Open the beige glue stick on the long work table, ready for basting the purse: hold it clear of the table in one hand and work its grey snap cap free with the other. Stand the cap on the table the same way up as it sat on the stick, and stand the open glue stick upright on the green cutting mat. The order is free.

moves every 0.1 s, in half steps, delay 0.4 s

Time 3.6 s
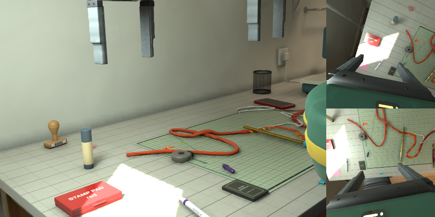C513 R554510468500600500565500576110e622420436 L478515430500600500565500576110e537427382

R502498499 L502498499
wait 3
Re495500491
hold
hold
Re494500489
L502496499
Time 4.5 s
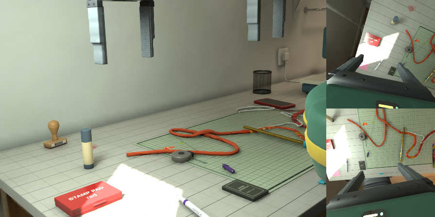C513 R554510468500600500565500576110e622420436 L478515430500600500565500576110e537427382

Re492500488
hold
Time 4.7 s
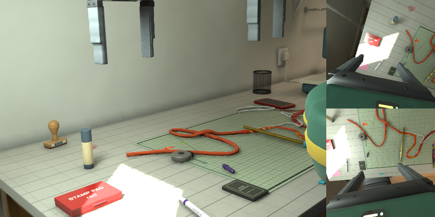C513 R554510468500600500565500576110e622420435 L478515430500600500565500576110e537427382

Re491502486
Re489502481
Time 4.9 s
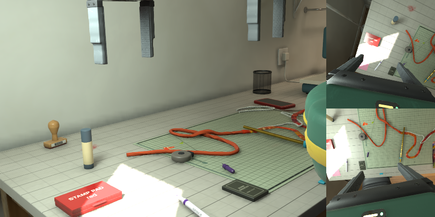C513 R554510468500600500565500576110e621420434 L478515430500600500565500576110e537427382

Re488502477
Re485504475
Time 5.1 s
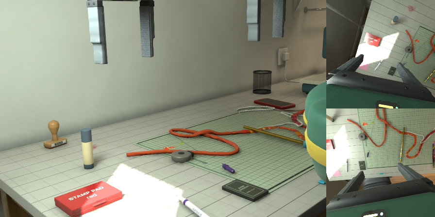C513 R554510468500600500565500576110e621420433 L478515430500600500565500576110e537427382

R491504499501498504460e486504484 L500498500500498500460
R464520500506494511460e492500520 L498500505500492500460
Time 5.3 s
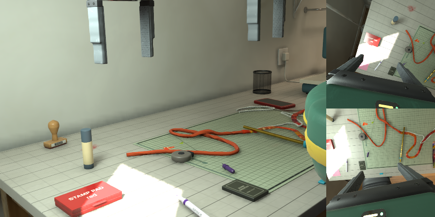C513 R554510468500600500565500576110e620420431 L478515430500600500565500576110e537427382

R436536499508490516460 L495502510500488500460
R417546499510486522462 L492504513500486500465
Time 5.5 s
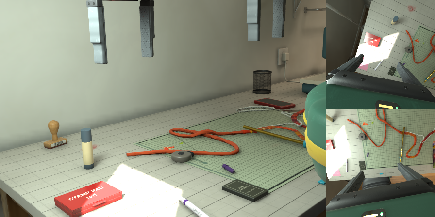C513 R554510468500600500565500576110e618420429 L478515430500600500565500576110e537427382

R404548499511484526500 L493504515500484500500
R399550497510484528500 L494504515500484500500
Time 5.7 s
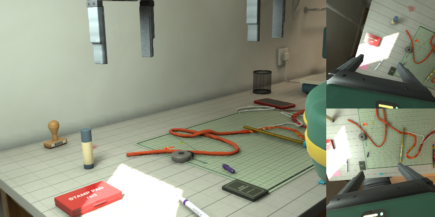C513 R553511468499600500564500576110e617421426 L478515430500600500564500576108e537427382

R399552495512484528500 L493502511501486502500
R400552492512484528500 L492502507501486502500
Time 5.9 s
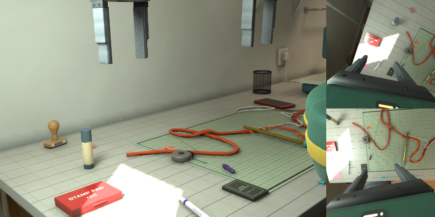C513 R547515468494600503562501579082e617420433 L477516431500600500561500579079e536428383

R402552492512484528500 L492502507500484500500
R403550493512484528500 L491502511500484500500
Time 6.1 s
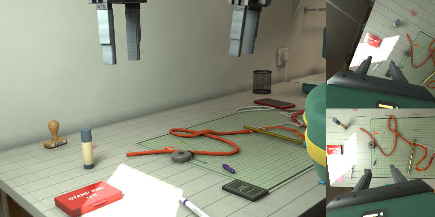C513 R537520468486599506557503582058e618421449 L476516432501600500556500583058e535429384

R403550493514484527500 L492502513500486500500
R405550495514484527500 L493504511500486500500
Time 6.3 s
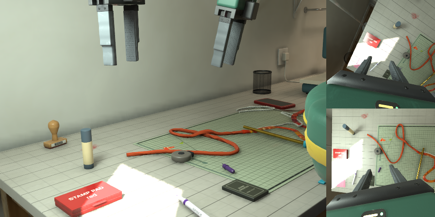C513 R527526468476597509552505585058e613424458 L476517434500600500552500585058e534429385

R411546493511484526500e425530484 L494504508500486500500
R428538493510488522500e435526476 L496500508501488502500
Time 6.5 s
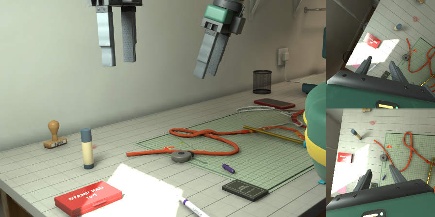C513 R516531467467594511546506588058e606427462 L475518435500600500547500588058e533430386

R441530495508490518500e440520461 L496500508501490502500
R448526497508490516500e447524470 L498500505500492500500
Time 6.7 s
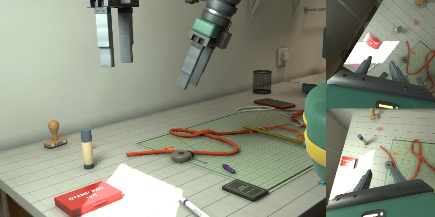C513 R506537467458590513541506591058e599430463 L473518437500600500542500591058e532431388

R444532496510488516500 L498500507502492499500
R432538498510488518500 L495500510502490499500
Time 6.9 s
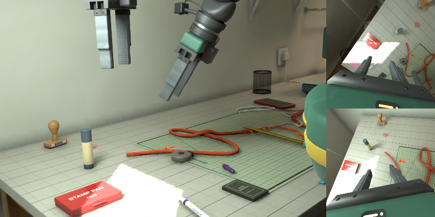C513 R496542467450585513535506593058e591433462 L473519438500600499537500593058e531432389

R422538500510488522500 L493502511500488500500
R418540501508486525500 L494504513498486501500
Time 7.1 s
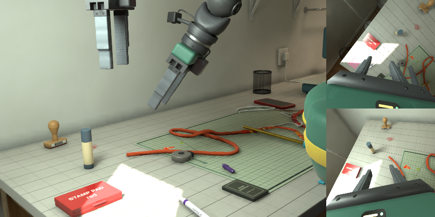C513 R490546466444582514531505595058e585436459 L472519439500600500534501594058e531432390

R424542501508488523500 L494502513500484500500
R437538503506490517500 L495502510500484500500
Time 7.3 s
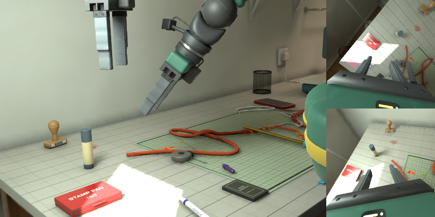C513 R484549466440578514527504596058e580439459 L471519439500600500531500595058e530433390

R456530502506494511500 L494502508501488502500
R479516501
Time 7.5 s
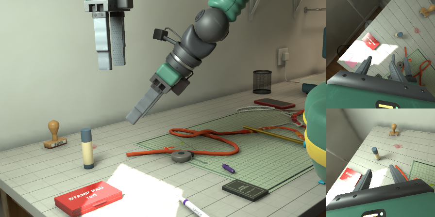C513 R476554466434574514523502597058e575447466 L470520440500600500527500596058e529434391

hold
hold
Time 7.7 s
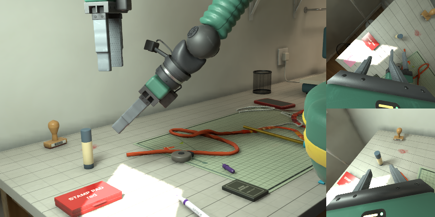C513 R467558466428568512518501598058e571457473 L470521442500600500521500598058e529435393

hold
hold
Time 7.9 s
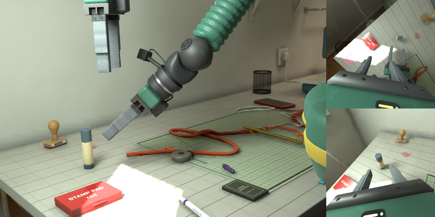C513 R462562467425565512516500599058e568464475 L469521443500600500516500599058e528436394

hold
L504496499
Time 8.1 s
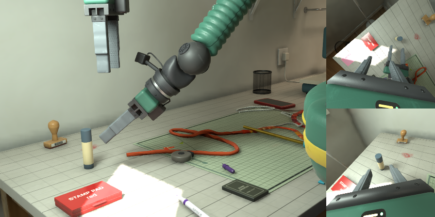C513 R461563467425565512516500599058e568465475 L468521443500600500516500599058e528436394

R504494499 L504494499
hold
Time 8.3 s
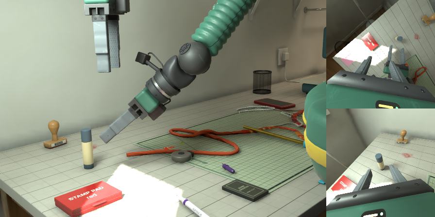C513 R461563467425565512516500599058e568465475 L469521443500600500516500599058e528436394

hold
hold
R484514503
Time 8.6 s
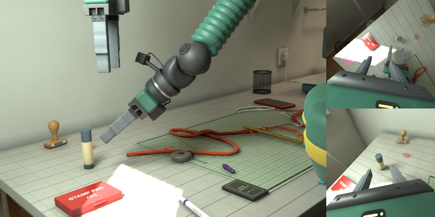C513 R461563467425565512516500599058e568465475 L469521443500600500516500599058e528436394

R466530505499500503500
R458538506
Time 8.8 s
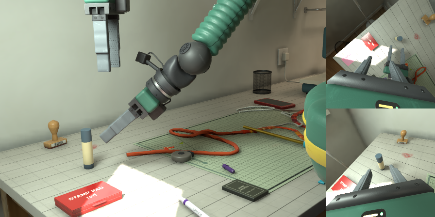C513 R461562466425565512516500599058e568465475 L469521443500600500516500599058e528436394

R458538508
R460536506
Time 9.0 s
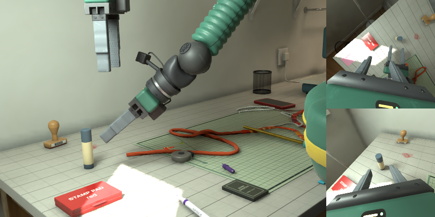C513 R461562466425565512516500599058e568465475 L469521443500600500516500599058e528436394

R462534507 L504496499
R468526505
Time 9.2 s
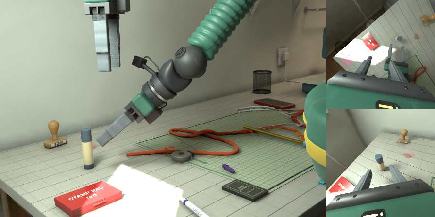C513 R458566467424564512516500599058e565469475 L469521443500600500516500599058e528436394

R476520504
R489508504
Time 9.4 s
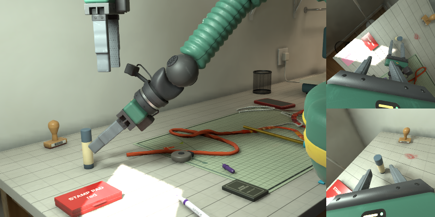C513 R453570468424564512516501599058e562474474 L469521443500600500516500599058e528436394

hold
hold
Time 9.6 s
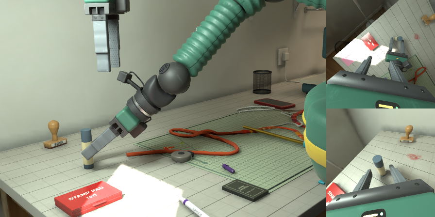C513 R449574469424564512516500599058e560480472 L469521443500600500516500599058e528436394

R503496501500500500460
R502498499500500500460
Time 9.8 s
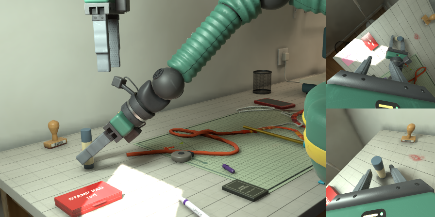C513 R446577469424564512516500599058e558483470 L469521443500600500516500599058e528436394

R502496499500500500460
hold
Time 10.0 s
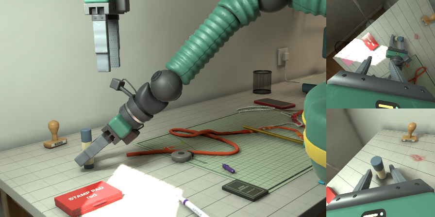C513 R445577469424564512516500599058e557484470 L469521443500600500516500599058e528436394

hold
R503498501500500500460
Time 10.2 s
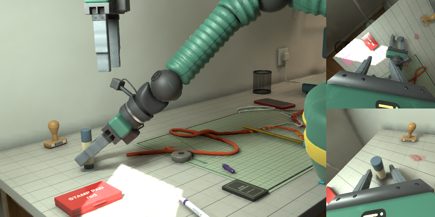C513 R445577469424564512516500599058e557484470 L469521443500600500516500599058e528436394

R503498501500500500472
hold
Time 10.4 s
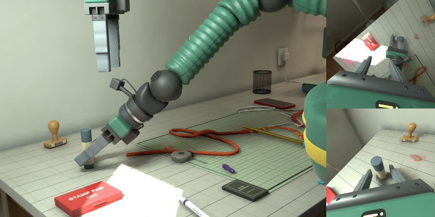C513 R445577469424564512516500599050e557484470 L469521443500600500516500599058e528436394

R504494499
R511476501
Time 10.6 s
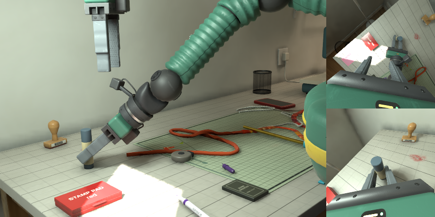C513 R445577469424564512516500599024e557484470 L469521443500600500516500599058e528436394

R520454502
R541438503
R562436502e541430528 L508498504
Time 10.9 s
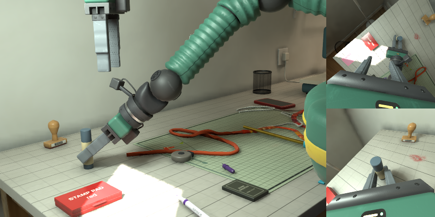C513 R445577469424564512516500599024e557484470 L469521443500600500516500599058e528436394

R583452507e552438539 L521506531
R594472508e556454546 L536516562
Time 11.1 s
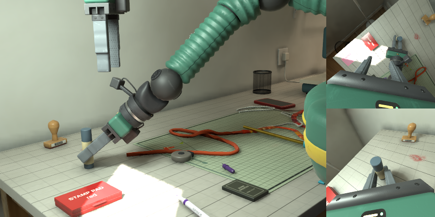C513 R446576469424564512516500599024e558482470 L469521443500600500516500599058e528436394

R596484507e555468549 L545524586500500500500
R589492507e550476542 L547532592
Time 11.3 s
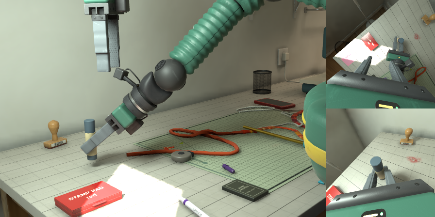C513 R449570469424564512516500599024e561476472 L468521443500600500516500599058e528436394

R578494505e543482534 L546540584500500500500
R563496504e534488524 L539548571
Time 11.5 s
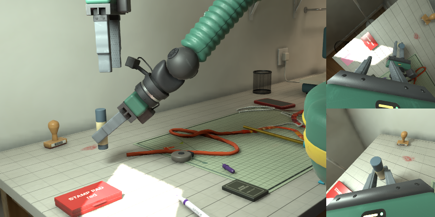C513 R457564470424564512516500599024e566469476 L470522445500600500516500599058e528437395

R536496500 L528548552
R513498500500502500500 L520544533
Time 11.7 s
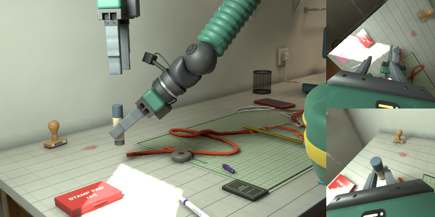C513 R467563471424564512516500599024e573465482 L474524454500600500516500599058e529439399

L510524516
hold
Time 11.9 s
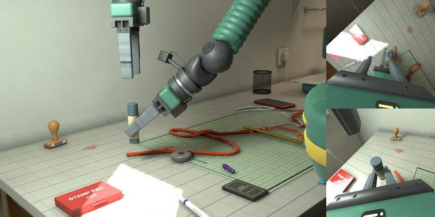C513 R475562471424564512516500599024e577463485 L479529463500600499516501599058e529443405

hold
hold
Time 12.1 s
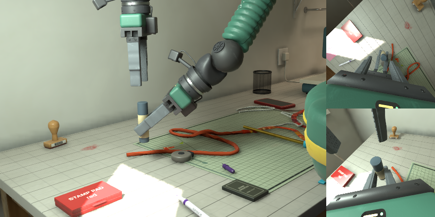C513 R480562472424564512516501599024e580461487 L482534469500600499516501599058e529447409

hold
L501498497
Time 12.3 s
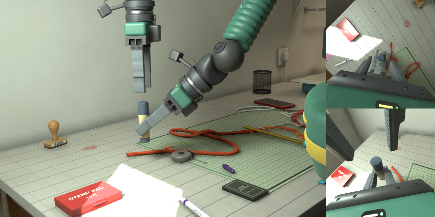C513 R480562472424564512516501599024e580461487 L483538472500600499516501599058e529449411

L501498496
hold
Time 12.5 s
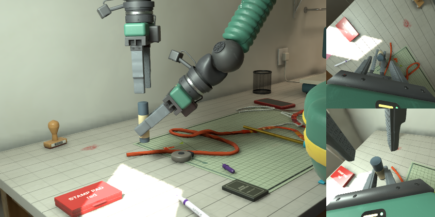C513 R480562472424564512516501599024e580461487 L483538472500600500516500599058e529448411

hold
hold
L501524497
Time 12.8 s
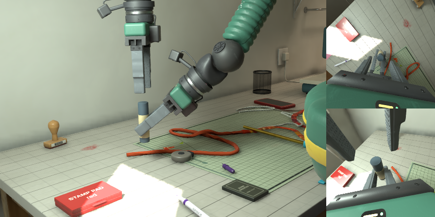C513 R480562472424564512516501599024e580461487 L483538471500600500516500599058e529448411

L501550497
L502558499
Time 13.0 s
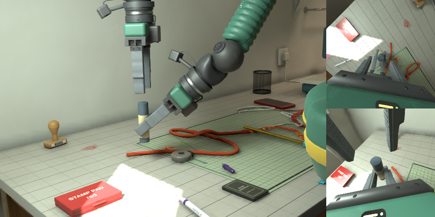C513 R480562472424564512516501599024e580461487 L483538471500600500516500599058e529448410

L502546499
L502526499
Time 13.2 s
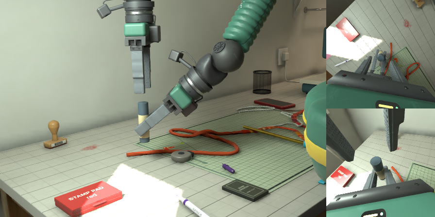C513 R480562472424564512516501599024e580461487 L483538471500600500516500599058e529448410

hold
hold
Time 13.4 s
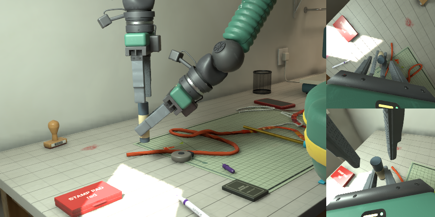C513 R480562472424564512516501599024e580461487 L483545471500600500516500599058e528450411

L501496497500502500460
L501496497500502500460
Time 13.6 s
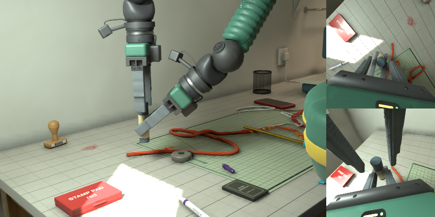C513 R480562472424564512516501599024e580461487 L483549471500600500516500599058e527452413

L501496497500500500460
L501496497502500499460
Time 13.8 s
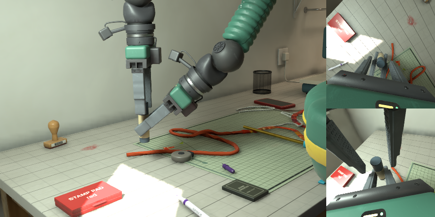C513 R480562472424564512516501599024e580461487 L483550471500600500516500599058e527452413

hold
L501498497500500500500
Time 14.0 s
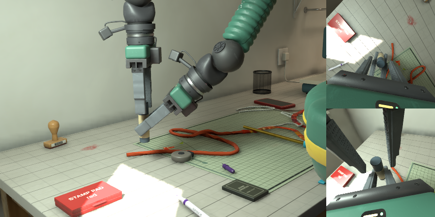C513 R480562472424564512516501599024e580461487 L483550471500600500517500599048e527452413

L501496497
L501488497
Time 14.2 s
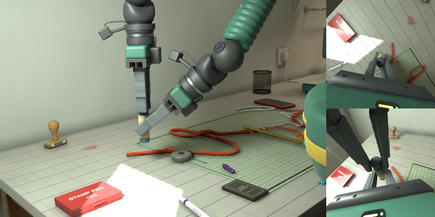C513 R480562472424564512516501599024e580461487 L483550471500600500517500599024e527452413

L501480497
L501468497
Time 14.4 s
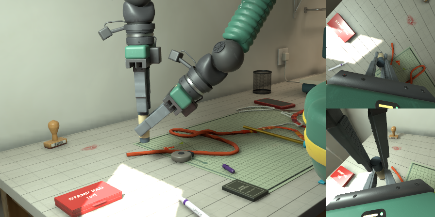C513 R480562472424564513516500599024e580461486 L483550471500600500517500599024e527452413

L502458499
L500450500
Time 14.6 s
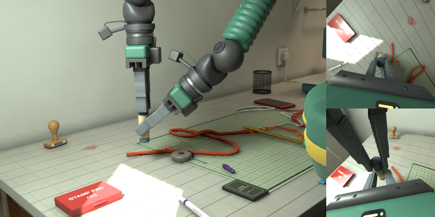C513 R480562472424564512516500599024e580461487 L483550471500600500517500599024e527452413

L501456497
L501470497
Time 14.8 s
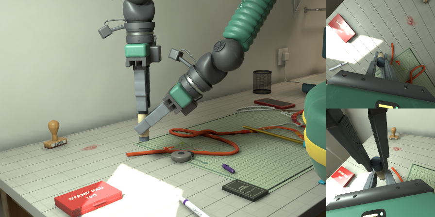C513 R480561472424564512516500599024e580461486 L483549471500600500517500599024e527451412

hold
hold
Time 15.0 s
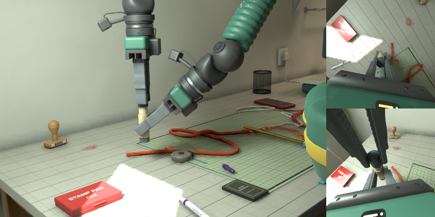C513 R480562472424564512516500599024e580461487 L483544471500600500517500599024e528450412

hold
hold
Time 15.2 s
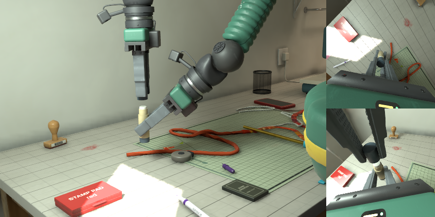C513 R480562472424564512516501599024e580461487 L483540471500600500517500599024e528449411

R528500520500498500500e530512532 L504512488
R557502542500496500500e566522562 L506532475
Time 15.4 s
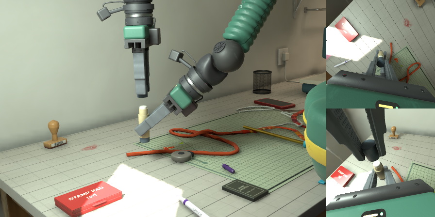C513 R480562472424564512516501599024e580461487 L483539471500600500517500599024e528449411

R575502559e593534580 L508552463
R582504565500494500500e610540578 L511568458
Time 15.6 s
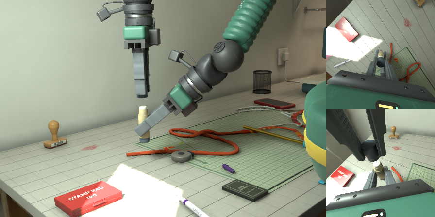C513 R480562472424564512516501599024e580461487 L483539471500600500517500599024e528449411

R584504566500494500500e619544569 L510580461
R584504564501494502500e623544555 L507586466
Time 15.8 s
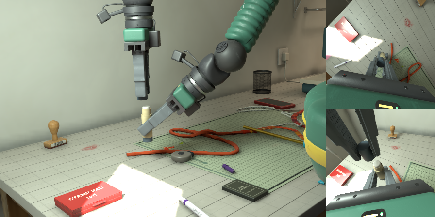C513 R483563475424564512516500599024e582462489 L483541470501600500517500599024e528449410

R581510563501496502500e620548541 L504588475
R576518561500496500500e614552530 L502588482
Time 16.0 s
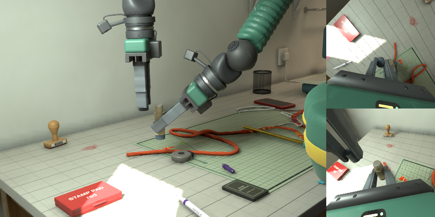C513 R491563481424564511515500599024e591465497 L484548466501600500517500599024e528448409

R561532547e590562522 L501578491
R541542532500498500500e565568516 L500562494
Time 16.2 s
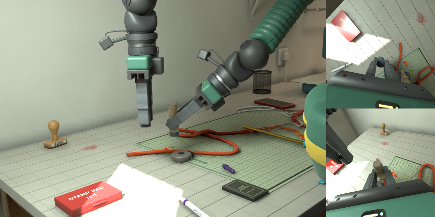C513 R500564488424564509512500599024e604469504 L485557462501600500517500599024e527448409

R523544517e537566510 L501548496
R513536506e521556505 L501534496
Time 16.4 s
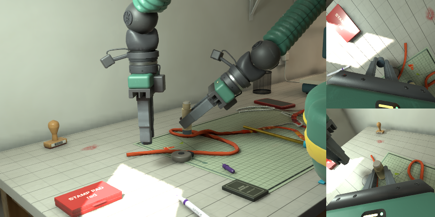C513 R509566495424564508510500599024e617473509 L485567460501600500517500599024e526451411

R504522501e510540503 L501520496
R502510499e507524502 L501510496
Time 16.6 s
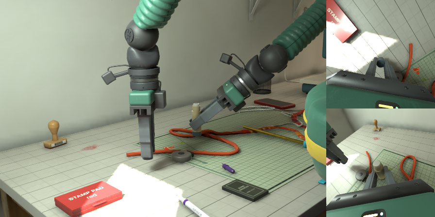C513 R515569500424564507510500600024e628480511 L485575459501600499517500599024e524455413

R501502497
hold
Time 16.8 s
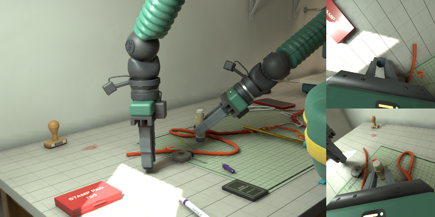C513 R517574501423564507509500600024e632487512 L485580459500600500517500599024e522458414

hold
R499500498500500500524 L499502498500500500524
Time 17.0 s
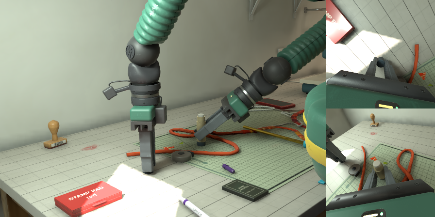C513 R517576502424564507509500600024e634492512 L485582459500600500517500599024e522459415

hold
hold
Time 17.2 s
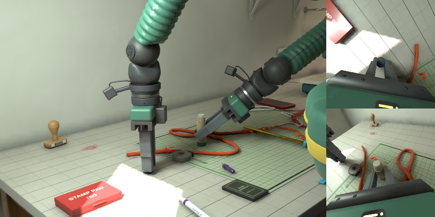C513 R517577502423564507509500600024e634493512 L485582459500600500517500599024e522459415

L501498497
R501492496 L503492497
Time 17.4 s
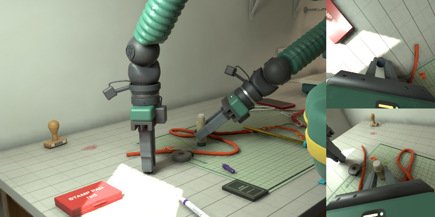C513 R517577502423564507509500600024e635493512 L485582459500600500517500599024e522460415

R507474495 L501474497
R513452495501500504500e528484495 L501452497
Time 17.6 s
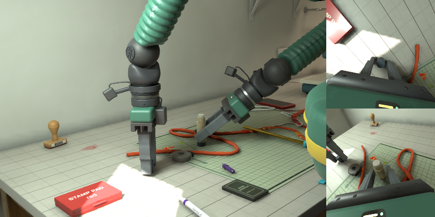C513 R517577502423564507509500600046e635493512 L485582459500600500517500599047e522460415

R521430495501500508500e554490490 L502432495
R528418495502500512540e573500485 L508420493500500500540
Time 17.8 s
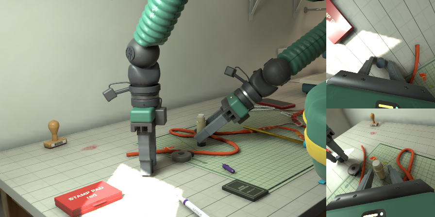C513 R517577502423564507509500600048e635493512 L485582459500600500517500599048e522460415

R530414496503500514540e574500481 L512416492500500500540
R530416494501500515540e571500478 L515418488500500500540
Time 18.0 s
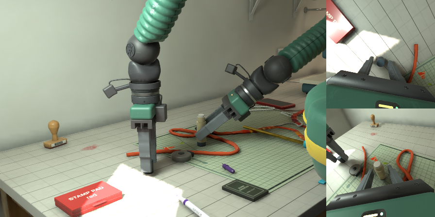C513 R518574502423564507509500600048e635492512 L485579459500600500517500599048e522459415

R526424495500500513540e564498478 L516428486500500500540
R522436497501500510534e548496479 L515440488499500498530
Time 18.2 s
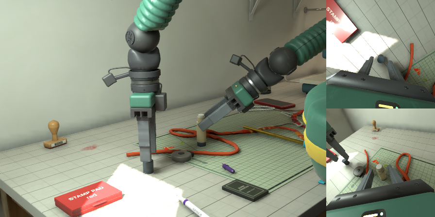C513 R520567501421561507509500600048e641490511 L486572459500600500517500599048e524455413

R513460495e525496487 L510464492
Re511496496
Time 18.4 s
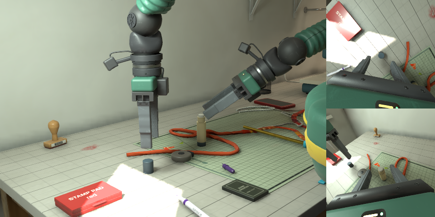C513 R524558501418557508510499600069e649490509 L487563458500600500517500599073e526449410

R499498496499500503500
hold
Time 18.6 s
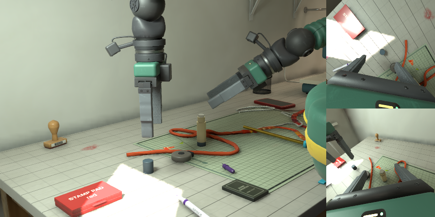C513 R526550501416554508510500600098e656490507 L489556457500600501517500599102e529444407

hold
R501496497
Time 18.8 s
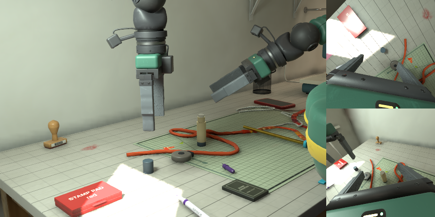C513 R528547500415552508510499600110e659489505 L490553456500600500517500599110e531442405

hold
hold
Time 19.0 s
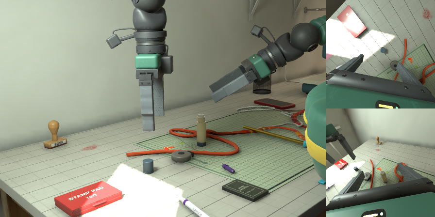C513 R527547500415552508510500600110e660489505 L490554456501600500517500599110e531442405

hold
hold
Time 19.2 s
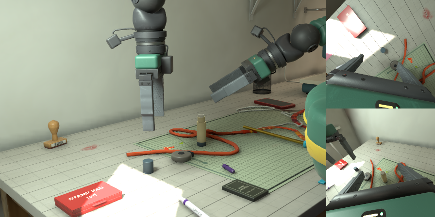C513 R527547500415552508510500600110e660490505 L490553457501600500517500599110e531442405

hold
R499494496
hold
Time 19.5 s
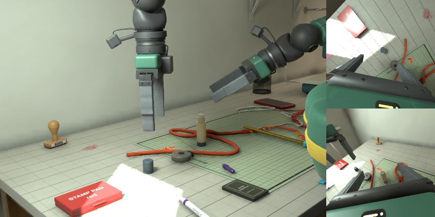C513 R527547501415552508510500600110e660490505 L490554456501600500517500599110e531442405

hold
hold
hold
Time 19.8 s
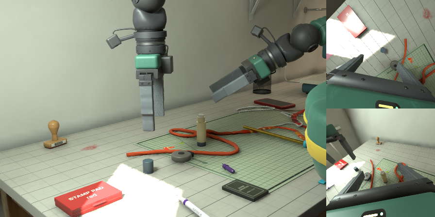C513 R527547501415552508510500600110e660490505 L490553456501600500517500599110e531442405

hold
hold
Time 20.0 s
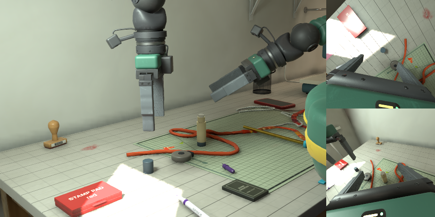C513 R527547500415552508510500600110e660490505 L490553456501600500517500599110e531442405

hold
hold
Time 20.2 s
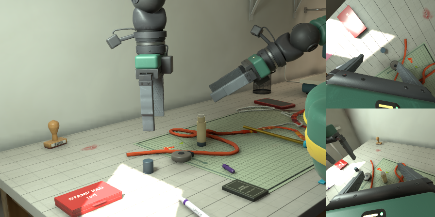C513 R527547500415552508510500600110e660490505 L490553456501600500517500599110e531442405

hold
hold
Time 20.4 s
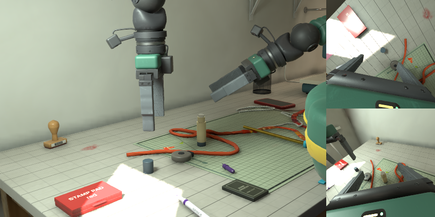C513 R527547500415552508510500600110e660490505 L490553456501600500517500599110e531442405

hold
hold
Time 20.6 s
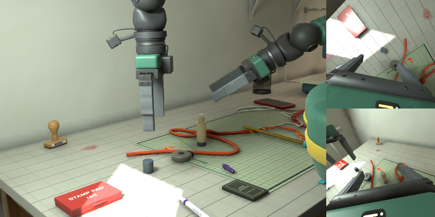C513 R527547500415552508510500600110e660490505 L490553457501600500517500599110e531442405

done
